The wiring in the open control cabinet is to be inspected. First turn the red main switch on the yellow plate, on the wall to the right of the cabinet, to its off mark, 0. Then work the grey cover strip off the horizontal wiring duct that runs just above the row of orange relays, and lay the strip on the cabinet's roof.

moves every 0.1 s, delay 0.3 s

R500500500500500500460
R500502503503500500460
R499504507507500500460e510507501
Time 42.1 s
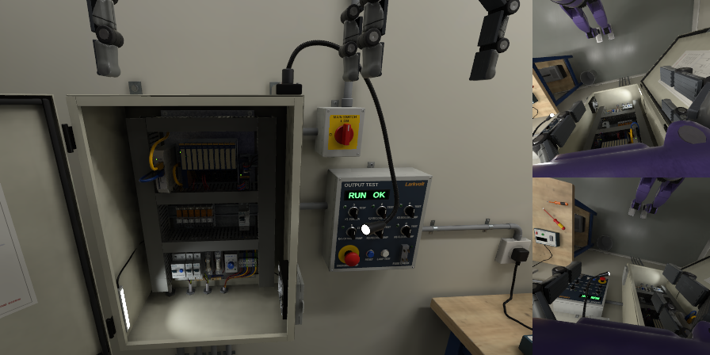C518 R542497325500600500400500494128e590472266 L444497314500600500400500494128e398476256

R499506511512501500500e516512502
R499509514515501501500e519513499
R499510516517501501460e520515498
R499509517518500501460e520515498
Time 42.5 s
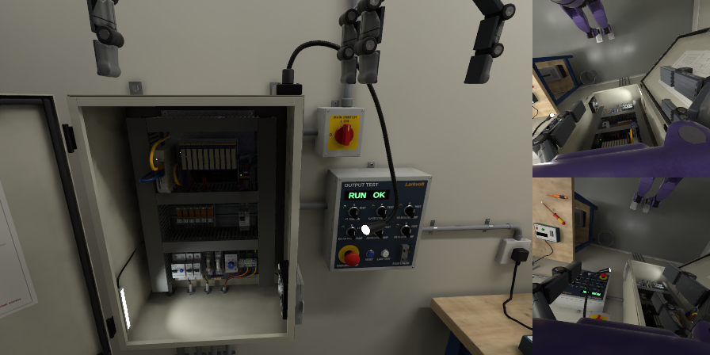C518 R541499328501599510400501494122e593474267 L443497314500600500400500494128e398476256

R499510516518500501460e520517500
R498508516518501501460e519516498
R499510516517501501460e517517501
R499509517517500501460e516518502
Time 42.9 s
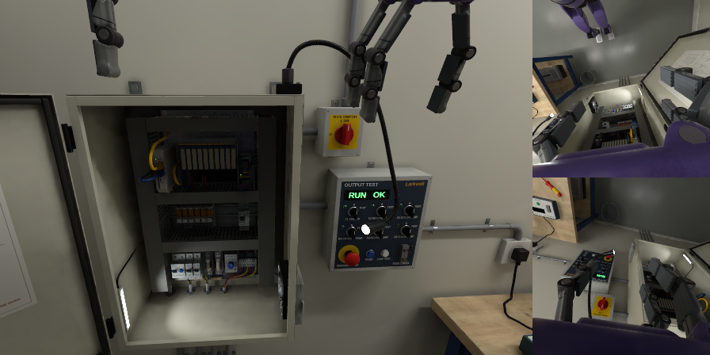C518 R541503335500593537400501496087e602481266 L443497314500600500400500494128e398476255

R499509518518500501472e515518502
R499510518518501501500e513517502
R499508518518501501500e512515500
R499509518517501500500
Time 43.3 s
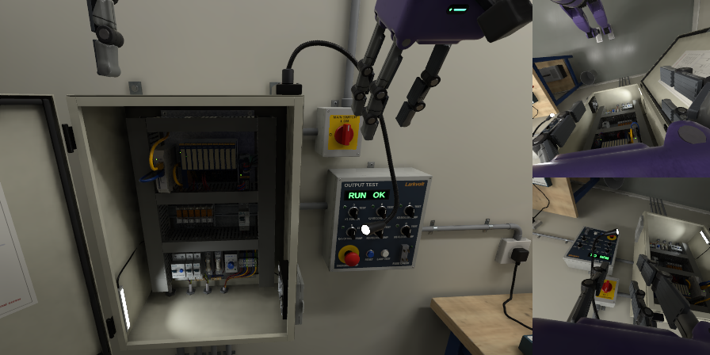C518 R540507343499580560400501497048e609488267 L443497314500600500400500494128e398476256

R498509519517500500500
R499509521517500501500
R500509523518501501500
R500509524518501500500
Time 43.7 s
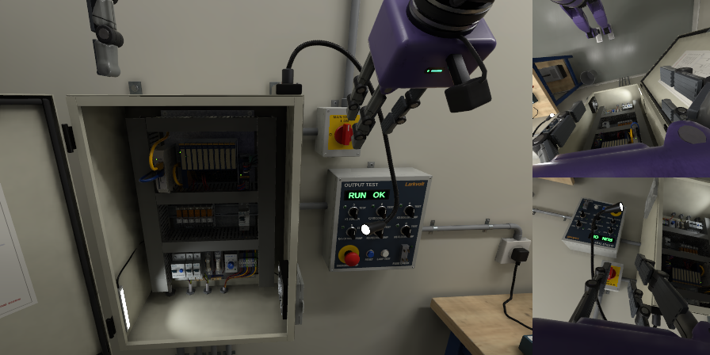C518 R540511352500561579400501499030e613494267 L443497314500600500400500494128e398476256

R500509526517500500500
R500509528517500501500
R501509532518501501500e497508514
R501509536518501500500
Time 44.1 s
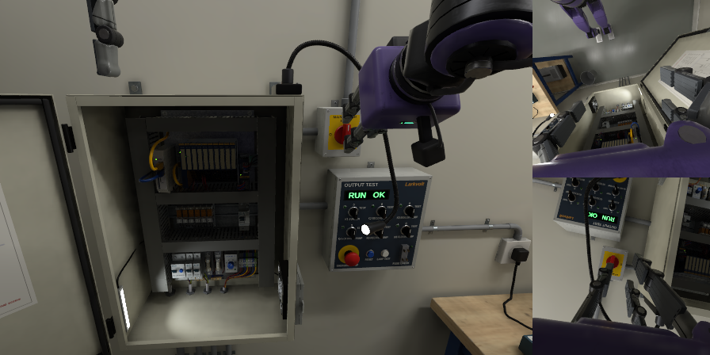C518 R539515362500537593400501500030e615499269 L443497314500600500400500494128e398476256

R500508535515500499500
R501506531511500500500
R502504523508500500500
R502502514505500500500
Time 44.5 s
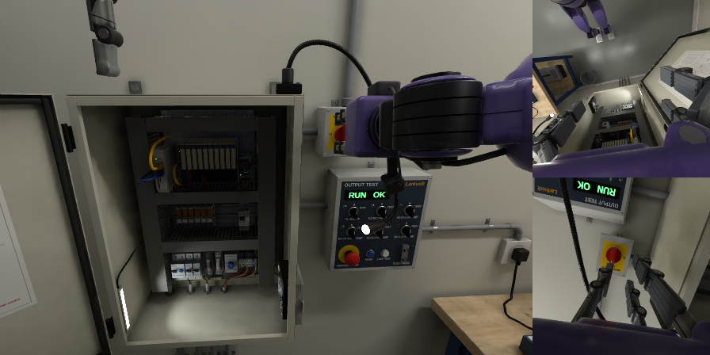C518 R539519377501513599400500501030e614503277 L444497313500600500400500494128e398476256

R501501507
R501500502501500500500
hold
hold
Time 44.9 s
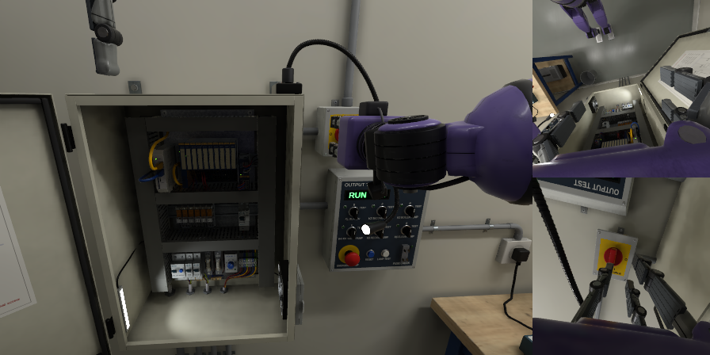C518 R540520384500505600400500500030e612505281 L443497313500600500400500494128e398476256

R501500501
R504500505
R508501510
R511501514
R511501516
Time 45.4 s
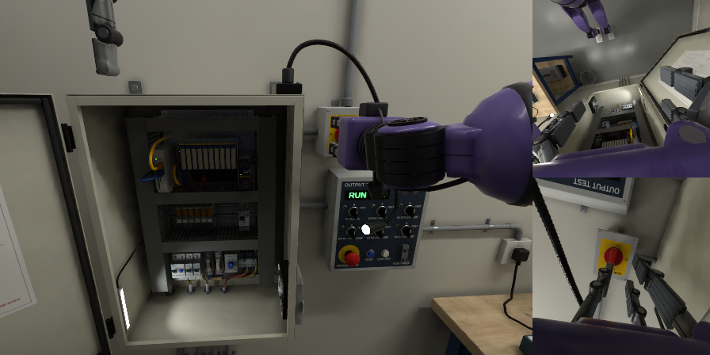C518 R540520384500504600400500500030e613506281 L443497313500600500400500494128e398476256

R508500515
R503500514
R501500511
R501500508
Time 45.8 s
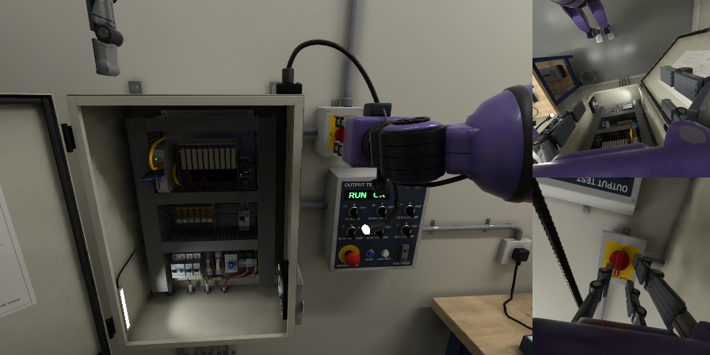C518 R544520390501504600400500501030e613507281 L444497313500600500400500494128e398476256

R501500504e498498501
Re498497500
hold
hold
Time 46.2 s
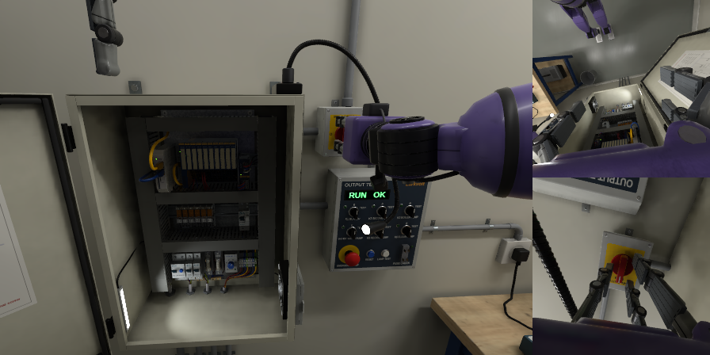C518 R545520395501504600400500501030e612507283 L443497313500600500400500494128e398476256

R499500501500500500470
hold
R500500500
hold
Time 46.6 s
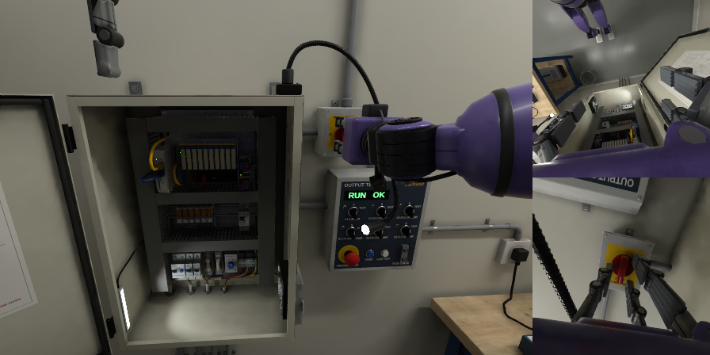C518 R545521395501504600400500501030e612507283 L443497314500600500400500494128e398476256

hold
hold
R501500500500500499500
R501500500500500494500
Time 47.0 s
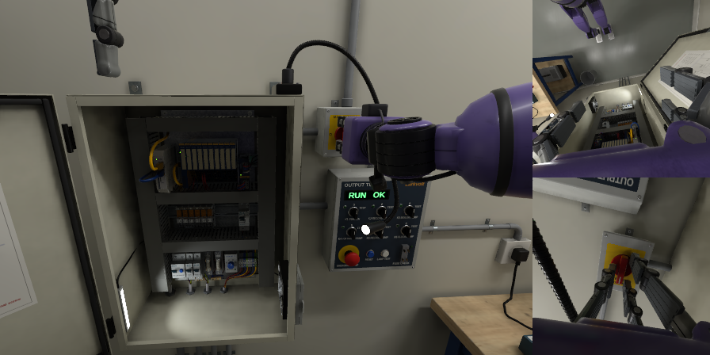C518 R545521395500504600400500500012e612507283 L443497314500600500400500494128e398476256

R501500500500501487500
R501500500500501478500
R501500500499500472500
R501500500499500468500e494488499
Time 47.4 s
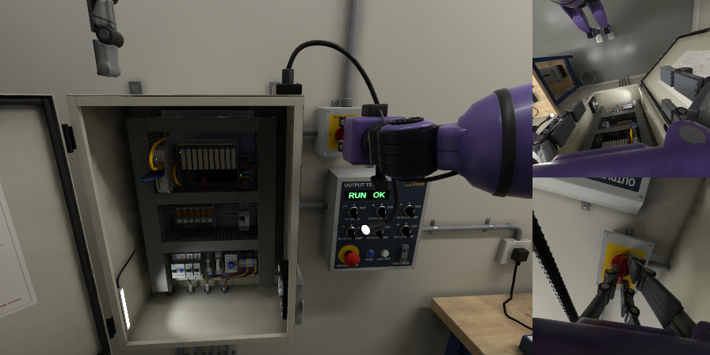C518 R545521395499504600400507499012e612507283 L443497314500600500400500494128e398476256

R501500500499501465500
R501500500499501465500
R502500500498501465500
R502500500498501465500e492487498
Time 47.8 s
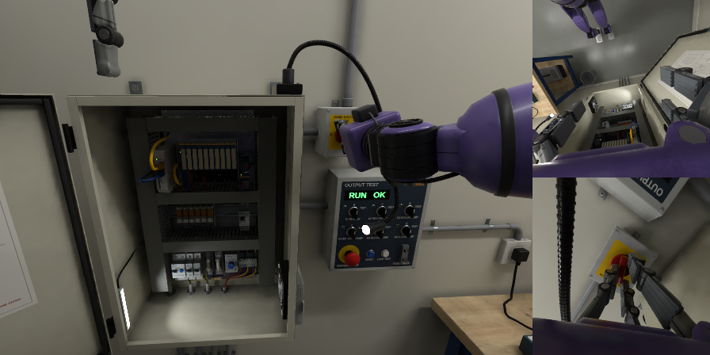C518 R545521395499503600412547498012e610504282 L443497314500600500400500494128e398476256

R502500500499501466500
R503500500499501468500
R503500500499500470500e493487496
R503499500500500475500
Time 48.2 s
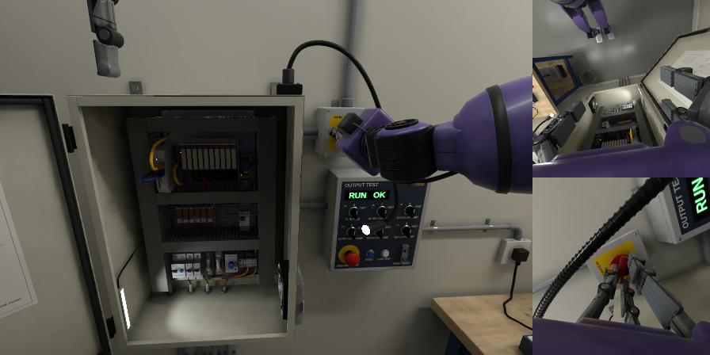C518 R544521396499504600448585496012e608500281 L443497314500600500400500494128e398476256

R503499500500500479500
R504499500499500485500
R504498500499500490500
R504498500
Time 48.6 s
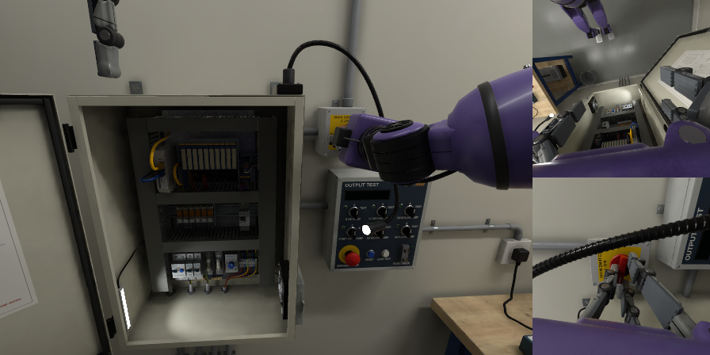C518 R544522395500504600489599497012e606495281 L443497314500600500400500494128e398476256

hold
hold
R504498500499500498518 L504504506504496497460
L507509512507492494460
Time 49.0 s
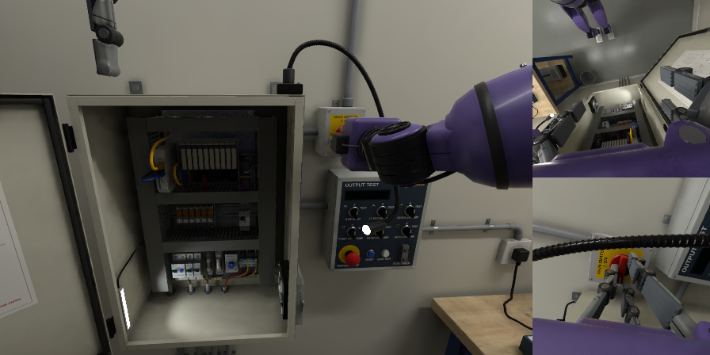C518 R544522395500504600500600496012e605494280 L443497314500600500400500494128e398476256

L508511514509490492460
R504498499499500499500 L509511516511489491500e483514497
R503498494499500500500 L510511517511489490500e481518499
R500499487499500502500 L509512517511489490460e481519500
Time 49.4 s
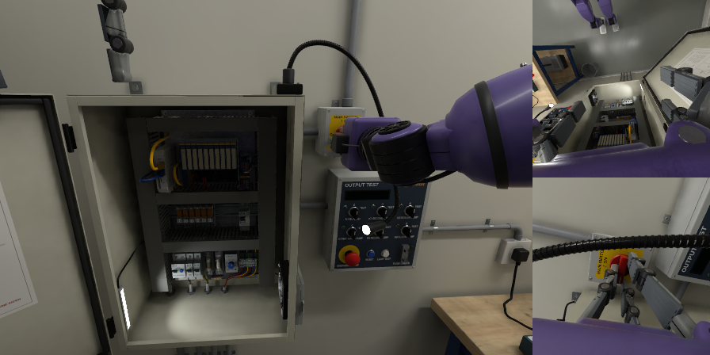C518 R544522395500504600501600496013e605494280 L446500318507599509402509484128e395478254

R499499478499500505500 L507512517511488490460e482518498
R498498469500500507500 L507510517511488490463e484517497
R499499459500500509500 L508511517511489490500e486516497
R501498454499500511500 L509510517511489490500
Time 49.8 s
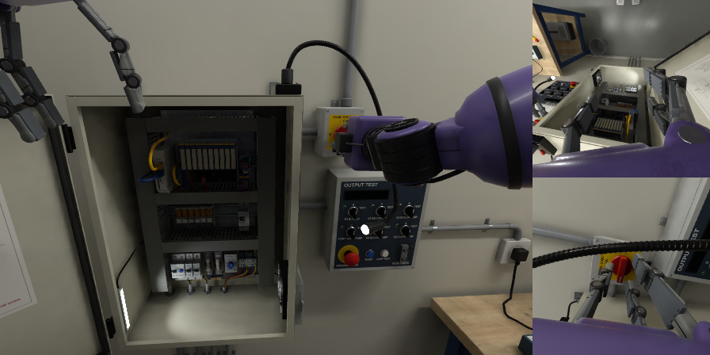C518 R545521390500505600497600495030e608495277 L449506326518594528409527470088e387486254

R505498457498500514500 L508509517511489490500
R510499464498501516500 L508510518511489491500
R515500474498501516500 L507510519511489491500
R520501483498501517500 L507510519511488490500
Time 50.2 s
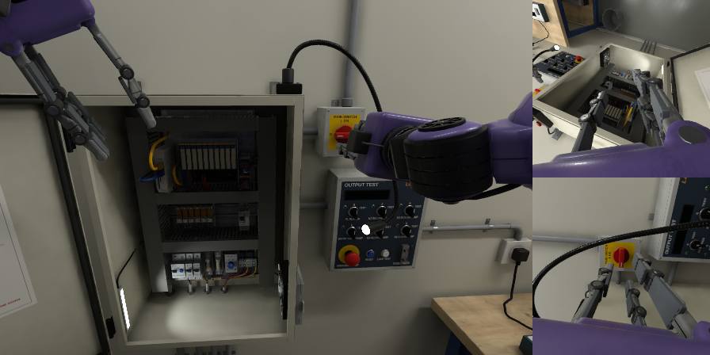C518 R545521371499506600480598494030e616499267 L453510334525585547420545460051e381492252

R522501488497502517500 L507509519511488490500
R523501490497502517500 L507509519511489491500
R524500491498501517500 L507508519511489491500
R524501493497501517500 L507508519511488491500
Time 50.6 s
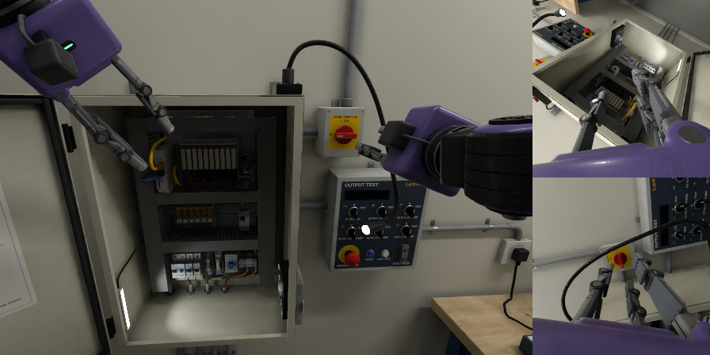C518 R553521362499510600456589491030e625508256 L456514342526572565436563456051e378495250

R524502494497501517500 L507508519510488491500
R524501495497502517500 L507508520510489490500e504498508
R525501496497502517500 L507508521511489490500e506497511
R525501496498501516500 L507507520511488491500e509497517
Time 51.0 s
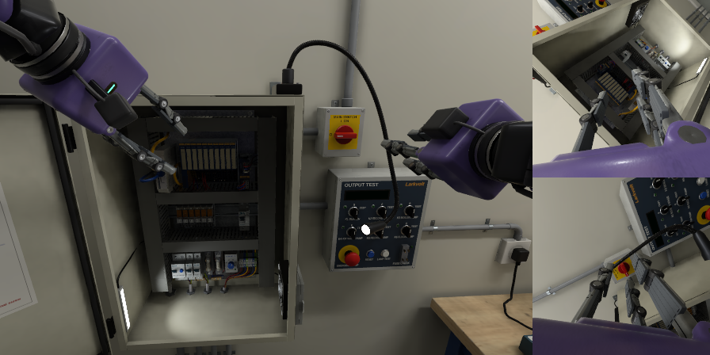C518 R564521358498514599434574488030e632519246 L459518351522557579453578458051e378496253

R525503496497501516500 L506508520511488491500e510498520
R525501496497502517500 L507506521511488491500
R523501496497502516500e503514481 L507504522511489490500
R521502497497501514500 L506505522511489490500
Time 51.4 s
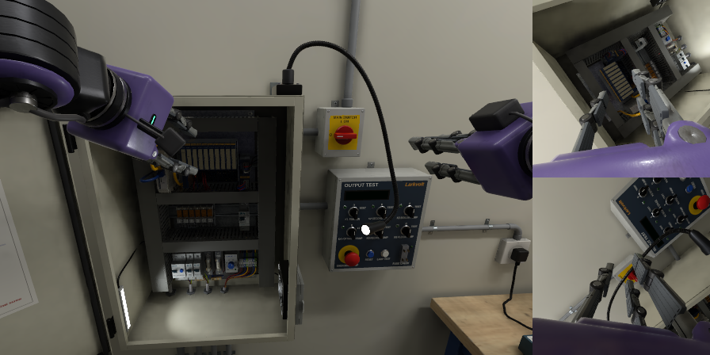C518 R575522356496518598417554487030e635529237 L462522360514540591472589465051e382495260

R517501498498501511500 L506504521511489491500
R513500498499501509500 L506503519510489492500
R508501499 L505503516508491493500
L504502512506494494500
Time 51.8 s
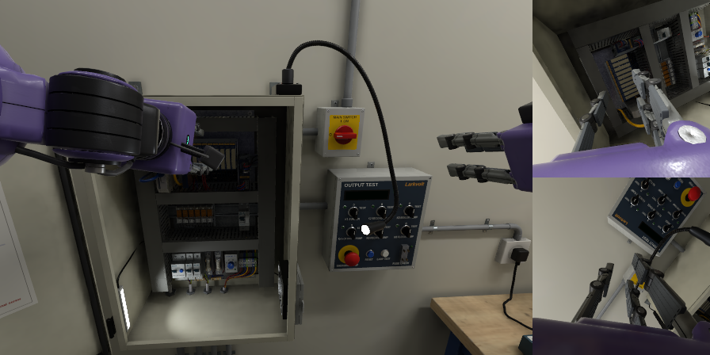C518 R584522355494520598407534487030e636535230 L465524370502523597491597477051e389496273

R499500499500500500500 L501501507504496497500
hold
L500500500500500500500
hold
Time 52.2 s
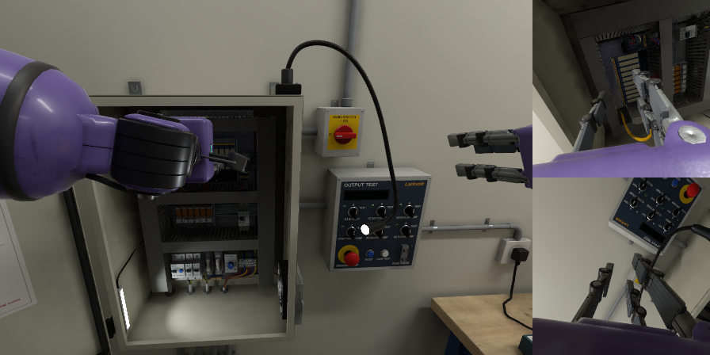C518 R586523355494521598405530487030e636536228 L467525375494514599501599486051e395497281

R500501501 L500501500
R500507503499500500500e499495499 L499508502499500500500e495513507
R500516504498500500500e497494496 L499517504498500500500e490533518
R499523505e495500495 L499526505e487549525
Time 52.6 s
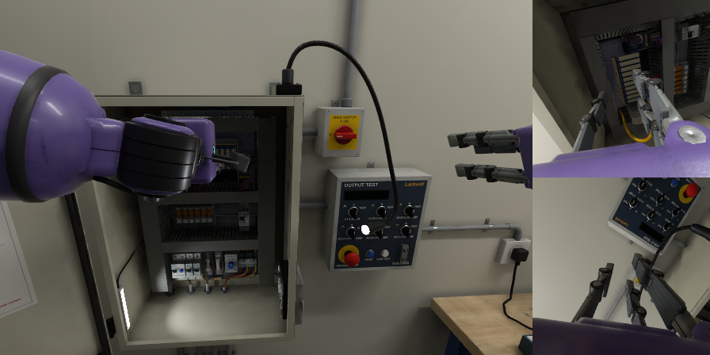C518 R586523355494521598406530487030e636536229 L467525375494514599501599486051e395497282

R499525503e493505493 L499527503e487555526
R500524500e492505490 L500524501501500500500e490552523
R501518498e492506492 L500517498e493541517
R501515498500500500500e492508494 L500515498e496535514
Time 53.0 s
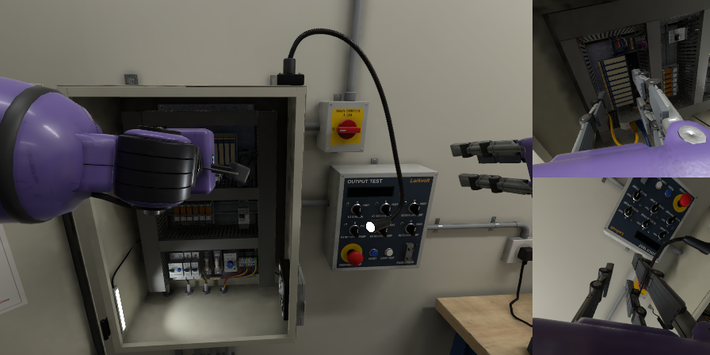C518 R586527349494523597405530487030e634529219 L467529370494517598501599483051e391510284

R500516499e492510494 L501516499e497536514
R499518500e491511493 L500519500e498537514
R500517499501500500500e490511491 L500518500e498537513
R500517498e490510491 L500516498e499536512
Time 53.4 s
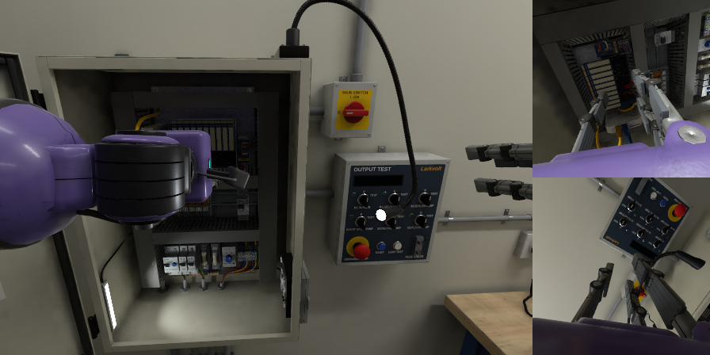C518 R587525343494523597405530487030e631522210 L468528363494516598501599484051e389518285

R500516498e489508492 L500514498501500500500e500534511
R500518498e488507492 L501516499e501535512
R500517499501500500500e488507492 L501517499501500500500e501535512
R500516499e488508492 L500517499e502535511
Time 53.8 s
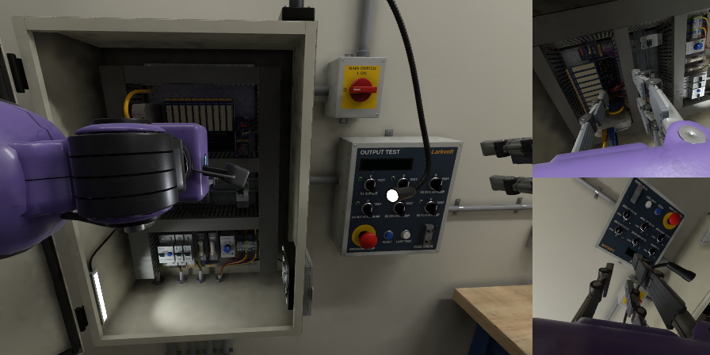C518 R587522337494522597405530487030e627516201 L468525357494516599501599484051e388523284

R500515499e491514494 L500515499501500500500e502535511
R500511498501500500500e496520497 L500510498e503532511
Re500516498 L500504499501500500500e504523509
R501501499 L501500500e504510505
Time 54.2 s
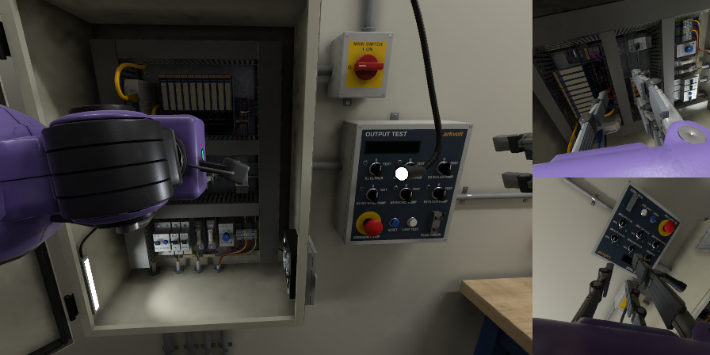C518 R587520333494522597405530487030e622510194 L468522353494515599501599485051e389528286

L500499500501499500500e502503503
hold
hold
L500502502
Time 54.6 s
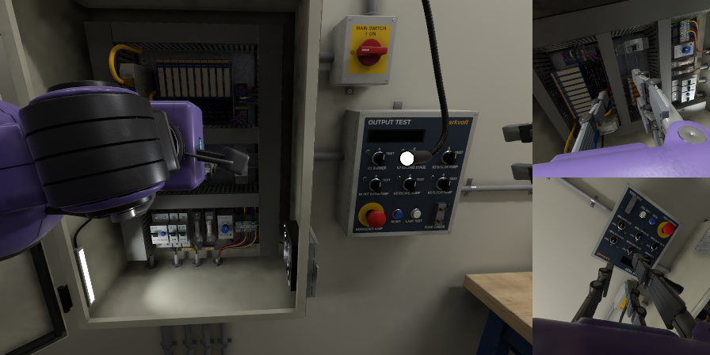C518 R587517331494521598405530488030e622511192 L468519352494514599501599486051e391531287

L499501508504500501500
L498500516508500501500
L497499524509500500500
L497499528508501500500
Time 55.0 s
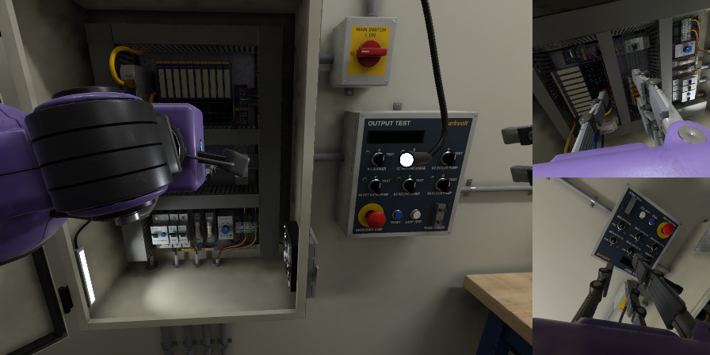C518 R587518331494521598405530488030e622511193 L468519353493511599501599489051e390532288

L497500526505501501500
L498500522e501498500
L499500516e502494500
L499500510e500494499
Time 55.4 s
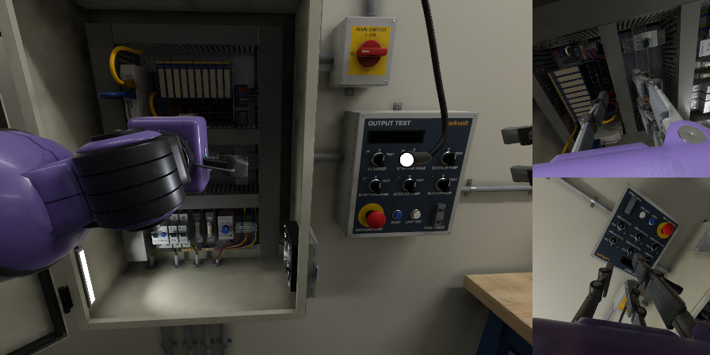C518 R587518331494521598405530488030e622511193 L467519364494500600500600500051e390537288

L499501505e500497499
Le500497499
hold
hold
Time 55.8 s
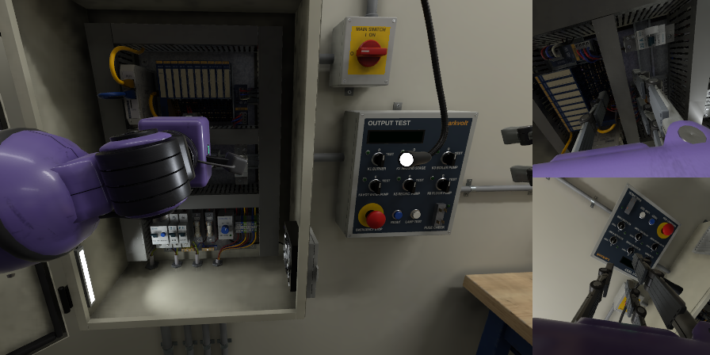C518 R587518331494521598405530488030e622511193 L466519369494500600500600500051e390535287

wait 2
L500500500500500500460
L500500500500500500460
L500500500500500500460
hold
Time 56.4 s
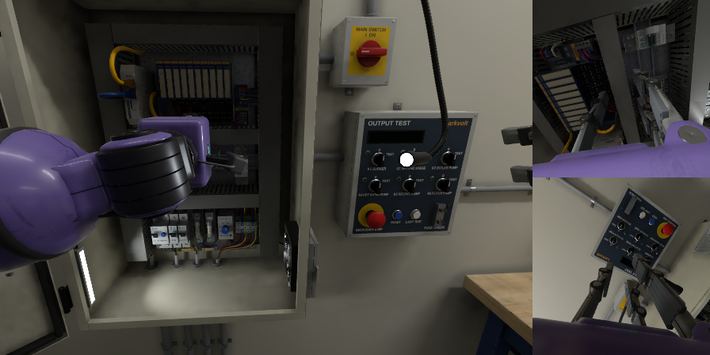C518 R587518331494521598405530488030e622511193 L466519369494500600500600500051e390534287

L500501500500500500460
L500499500500500500470
hold
hold
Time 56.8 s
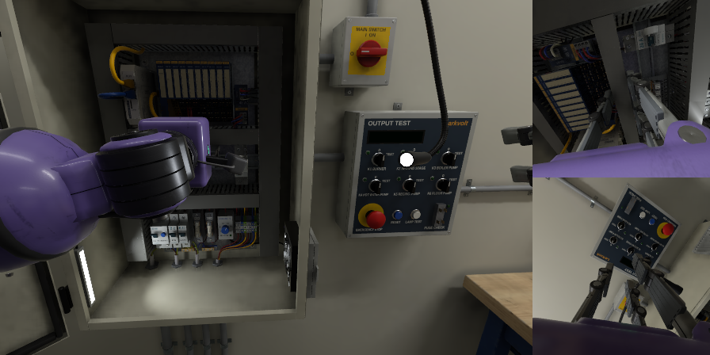C518 R587518331494521598405530488030e622511193 L466519369494500600500600500030e390534287

L500499499
L501500496
L501500494
L501499491
R500499498 L501499487
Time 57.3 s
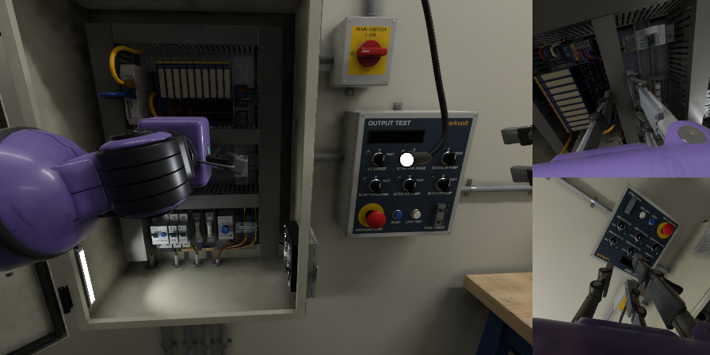C518 R587518331494521598405530488030e622511192 L466519369494500600500600500030e390534287

L501499484
L501500488
L501502489
L502500482498500500500
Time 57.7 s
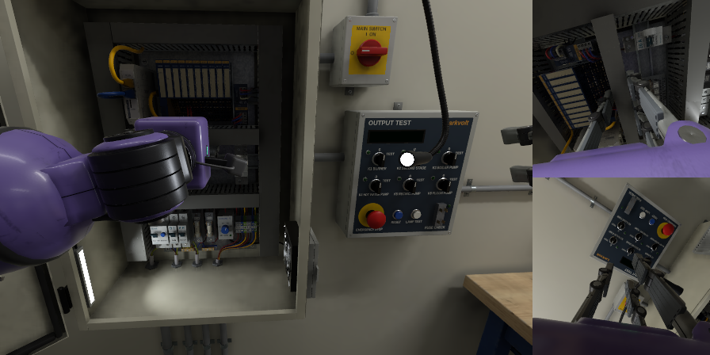C518 R587518331494521598405530488030e622511193 L467519366494500600500600500030e389534287

L502498471497499499500
L502494462493499499500
L503490456488500499500
L503487456483500499500e507469497
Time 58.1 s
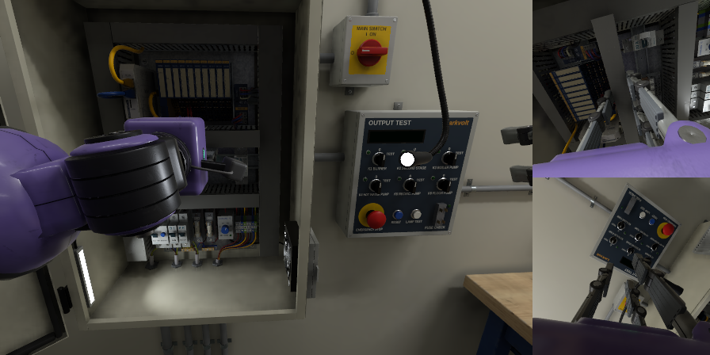C518 R587518331494521598405530488030e622511193 L467519357494503600500600497030e389532286

L502485460481500499500e509466496
L502484465482500499500e509464493
L502486472484500500500e507465490
L501490481489500500500e505475491
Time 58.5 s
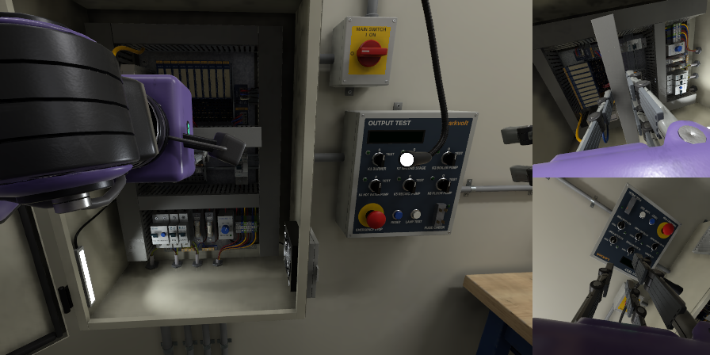C518 R587518331494521598405530488030e622511193 L468513338494525597502597475030e391521284

L501496492495500499500e502490496
Le500498499
hold
hold
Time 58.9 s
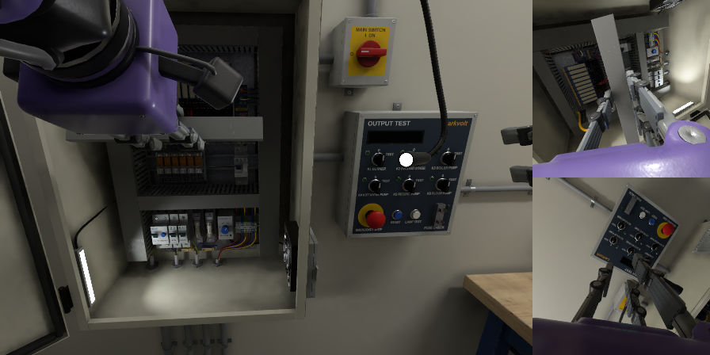C518 R587518331494521598405530488030e622511193 L469509329494540591502592460030e393510281

R500498499 L500497499
R500492499e499492498 L500491499e503497504
R500484499501500500500e498481497 L500484499e504492505
R500478499e496471496 L500478499e504485502
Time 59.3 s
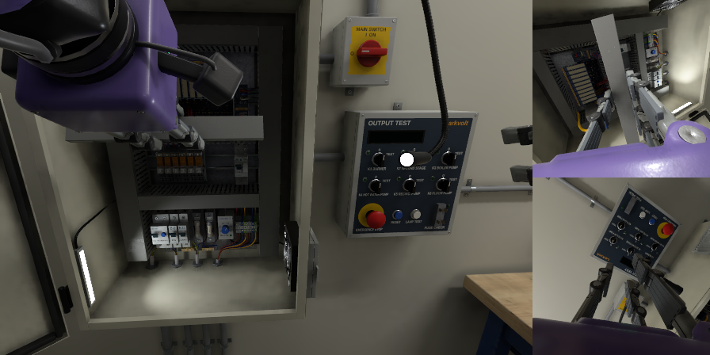C518 R587517331494521598405530488030e622511193 L469509329495540591503592460030e393510281

R500474498e493464495 L500473498501500500500e504481500
R500472498e493464495 L500472498e503479498
R500475499501500500500e497470497 L500476499e501480496
R500479499e501475499 L500479499e500481495
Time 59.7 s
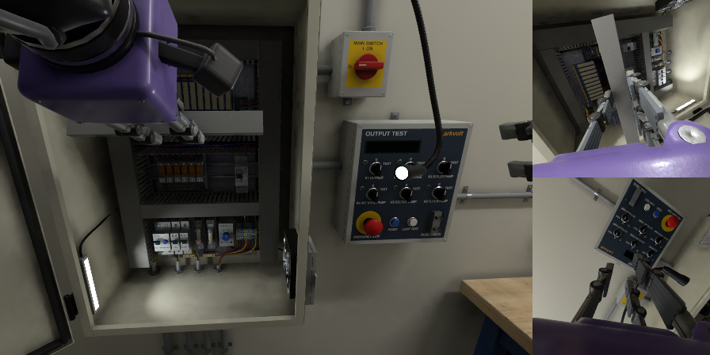C518 R587516333494520598405530488030e620507193 L469507331495540592503592460030e394512284

R500480499e503476500 L500480499501500500500e500480494
R501480499e505477501 L500480499e499479492
R500479499e505476502 L500480499e499478491
R500479500e505474502 L500479500e500478491
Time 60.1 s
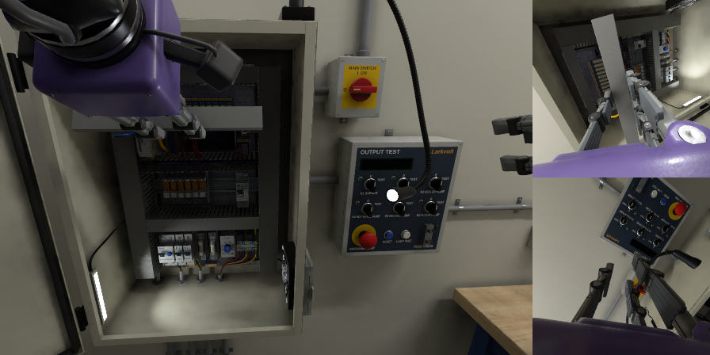C518 R587516336494519598405530488030e619505196 L469507334494539592503592461030e394514286

R500481501e506475503 L500481501e500479490
R500484502e507476504 L500484502e499481489
R500489502499500500500e509479506 L500489503499500500500e499485488
R500497503498500500500e508484508 L500497504498500500500e499491491
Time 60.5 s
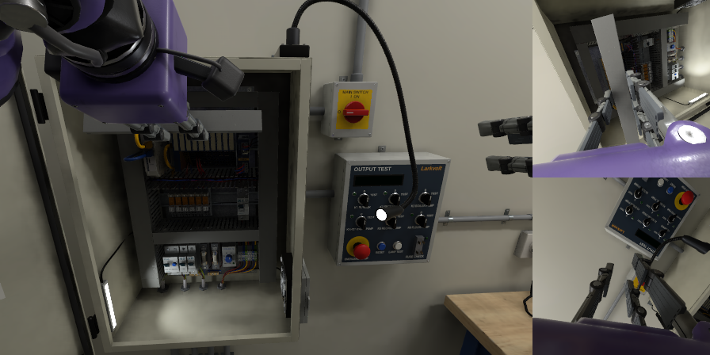C518 R587517343494519598405530488030e621505204 L468508341494539592503592461030e393515288

R500503504e503491506 L500504504e499500497
R500505503 L499505503
hold
hold
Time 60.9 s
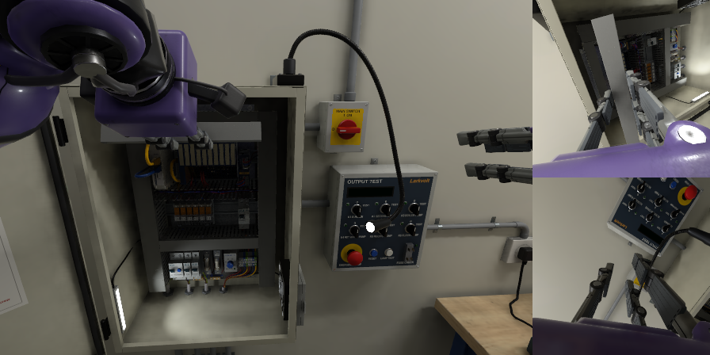C518 R586523351494521598405530488030e624505214 L468514349494541591503591459030e392519292

hold
L499487499495500500500e501483493
L496476501488500500500e504466486
L494467501485500499500e507461484
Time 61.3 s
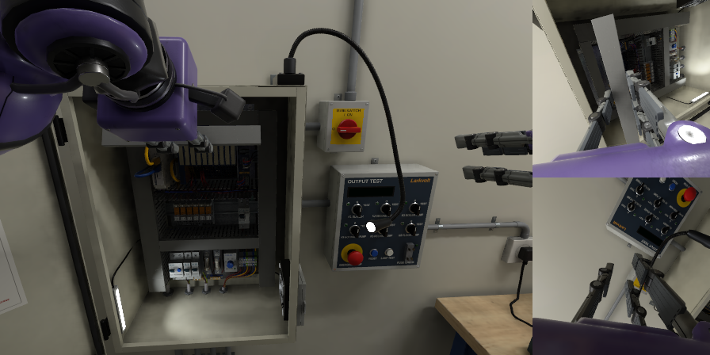C518 R586523350494521598405530488030e624505213 L468514348494541591503591460030e393519291

L493464500484500499500e510462485
L493461500483500499500e514462487
Re501500500 L493461501482500498500e520464489
L494465505482500499500e524467492
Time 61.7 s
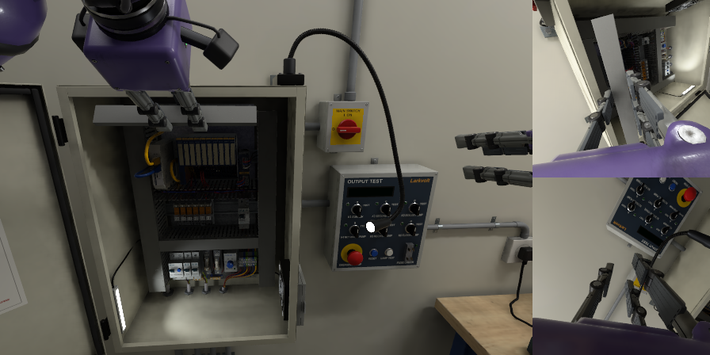C518 R586523350494521598405530488030e624505213 L465502349494559580503580441030e395504285

L493470509483500499500e528470495
L493474515483500499500e535470498
L493480522483499499500e542473501
R500500500 L494493529485499499500e545482509
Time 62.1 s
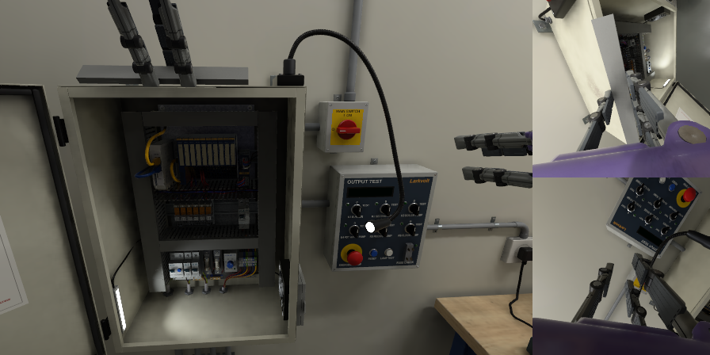C518 R586523350494521598405530488030e624505213 L462486351496580560505560420030e406488282

L495504534487499500500e549491516
L496510532488499500500e550499518
L497513525490499500500
L497515515492499500500
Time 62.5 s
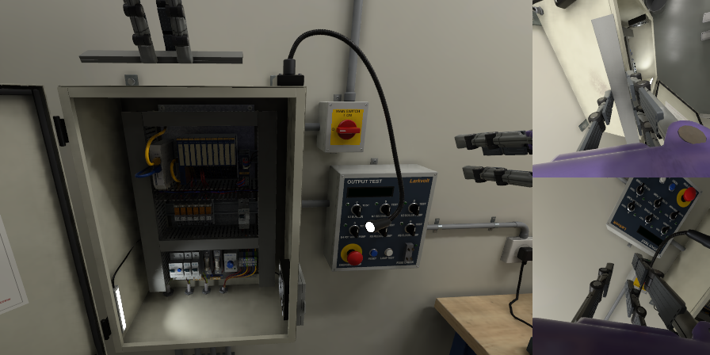C518 R586523350494521598405530488030e624505213 L460482363498593537505537407030e427480286

L498516508493500500500
L498513506494500501500
L499508504
hold
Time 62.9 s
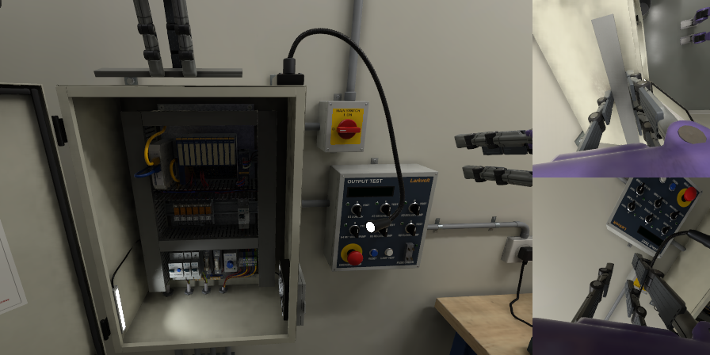C518 R586522350494521598405530488030e624505213 L459488370499597524506524403030e444483293

hold
hold
L499501501
hold
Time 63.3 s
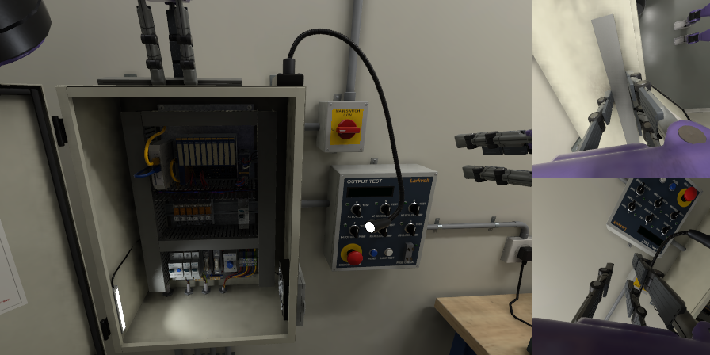C518 R586523350494521598405530488030e624505213 L459490371499598521506521402030e448483294

L500501501499500500514
hold
L500501501500499501500
hold
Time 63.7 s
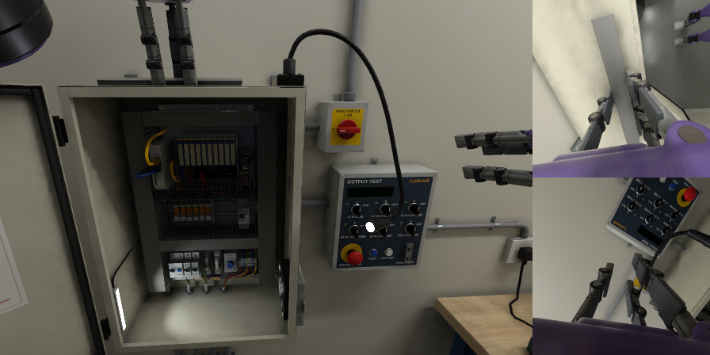C518 R586523350494521598405530488030e624505213 L459490371499598521506521402030e450483294

hold
L500501501500500500500
hold
L500497498501500500500
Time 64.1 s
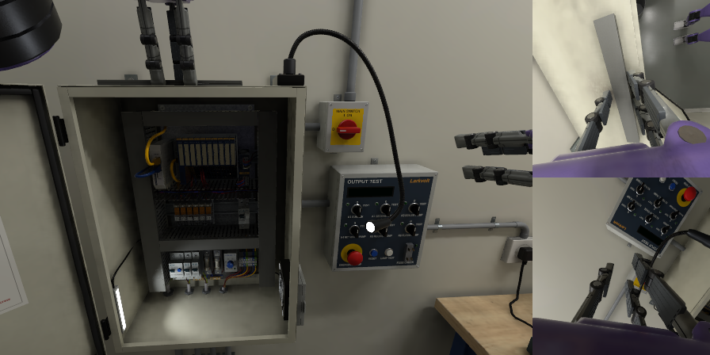C518 R586523350494521598405530488030e624505213 L459490371499598521506521402043e451483294

L501491495503500501500e481489488
L500485488506500501500e466483479
L500482479507500500500e458482473
L498488470507500500500e452485470
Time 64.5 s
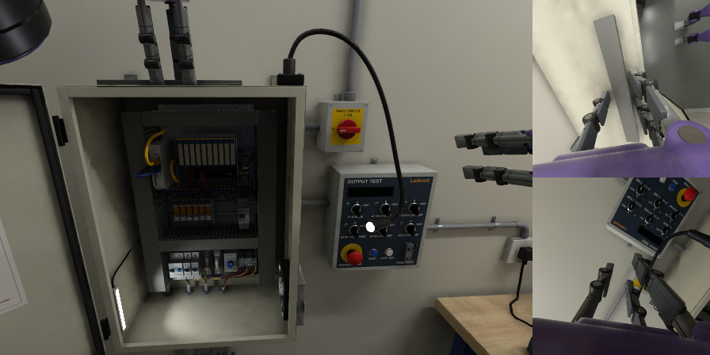C518 R586523351494521598405530488030e624505213 L459489370498597523506523403044e446482292

L499486463509500500500
L498493461508500499500
L499495461507501499500
L499497466505501500500
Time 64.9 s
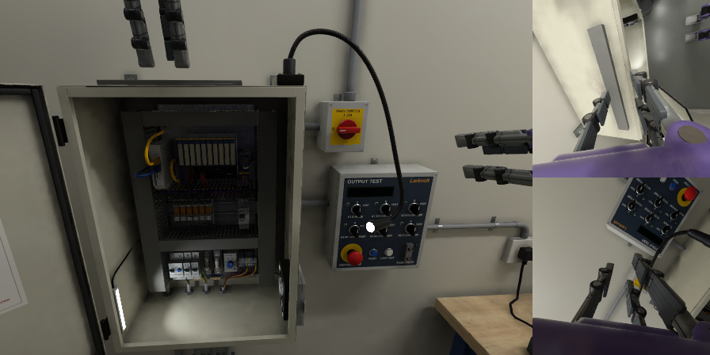C518 R586522350494520598405530488030e624505213 L459482358497594535506535406044e426474278

L499497473503500500500
L500498485502500500500
L500500495
hold
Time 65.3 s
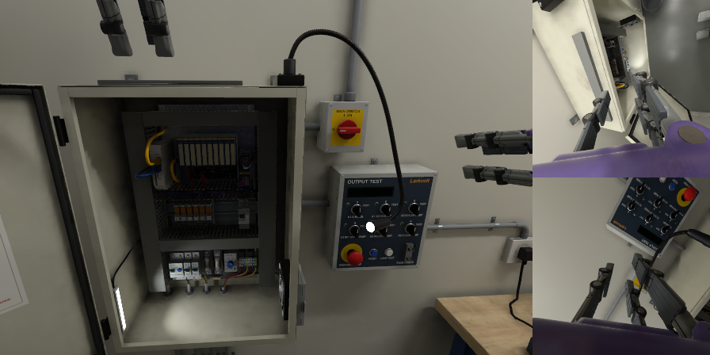C518 R586522350494520598405530488030e624505213 L458480343497590544506544410044e412473267

hold
hold
hold
hold
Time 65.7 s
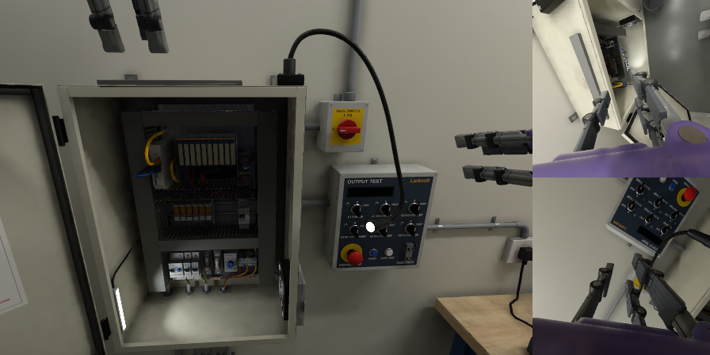C518 R586522350494521598405530488030e624505213 L458480341497590544505544410044e411473265

hold
hold
hold
hold
hold
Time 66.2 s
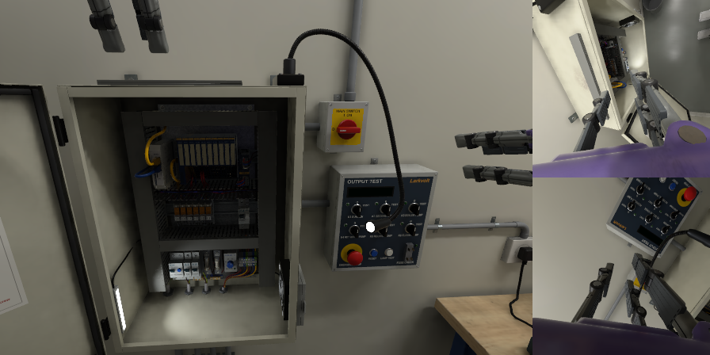C518 R586522350494521598405530488030e624505213 L458480341497590544505544410044e411473266

hold
hold
hold
hold
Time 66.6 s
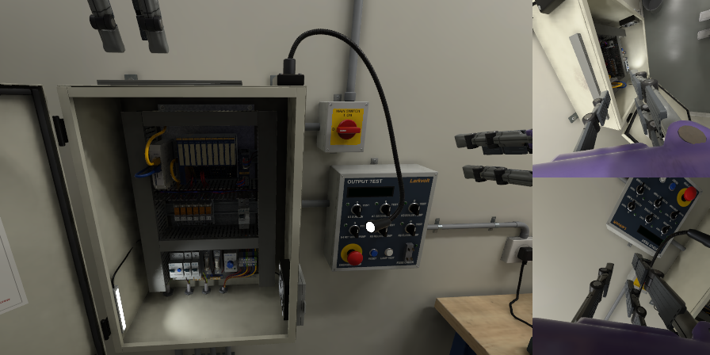C518 R586522350494521598405530488030e624505213 L458480341497590544505544410044e411473266

hold
hold
hold
hold
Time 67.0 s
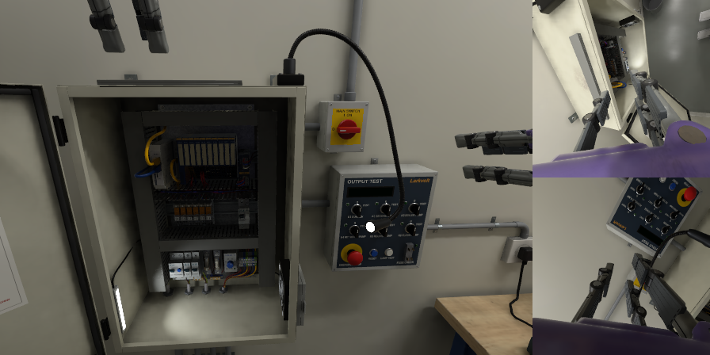C518 R586522350494521598405530488030e624505213 L458480341497590544505544410044e411473266

done
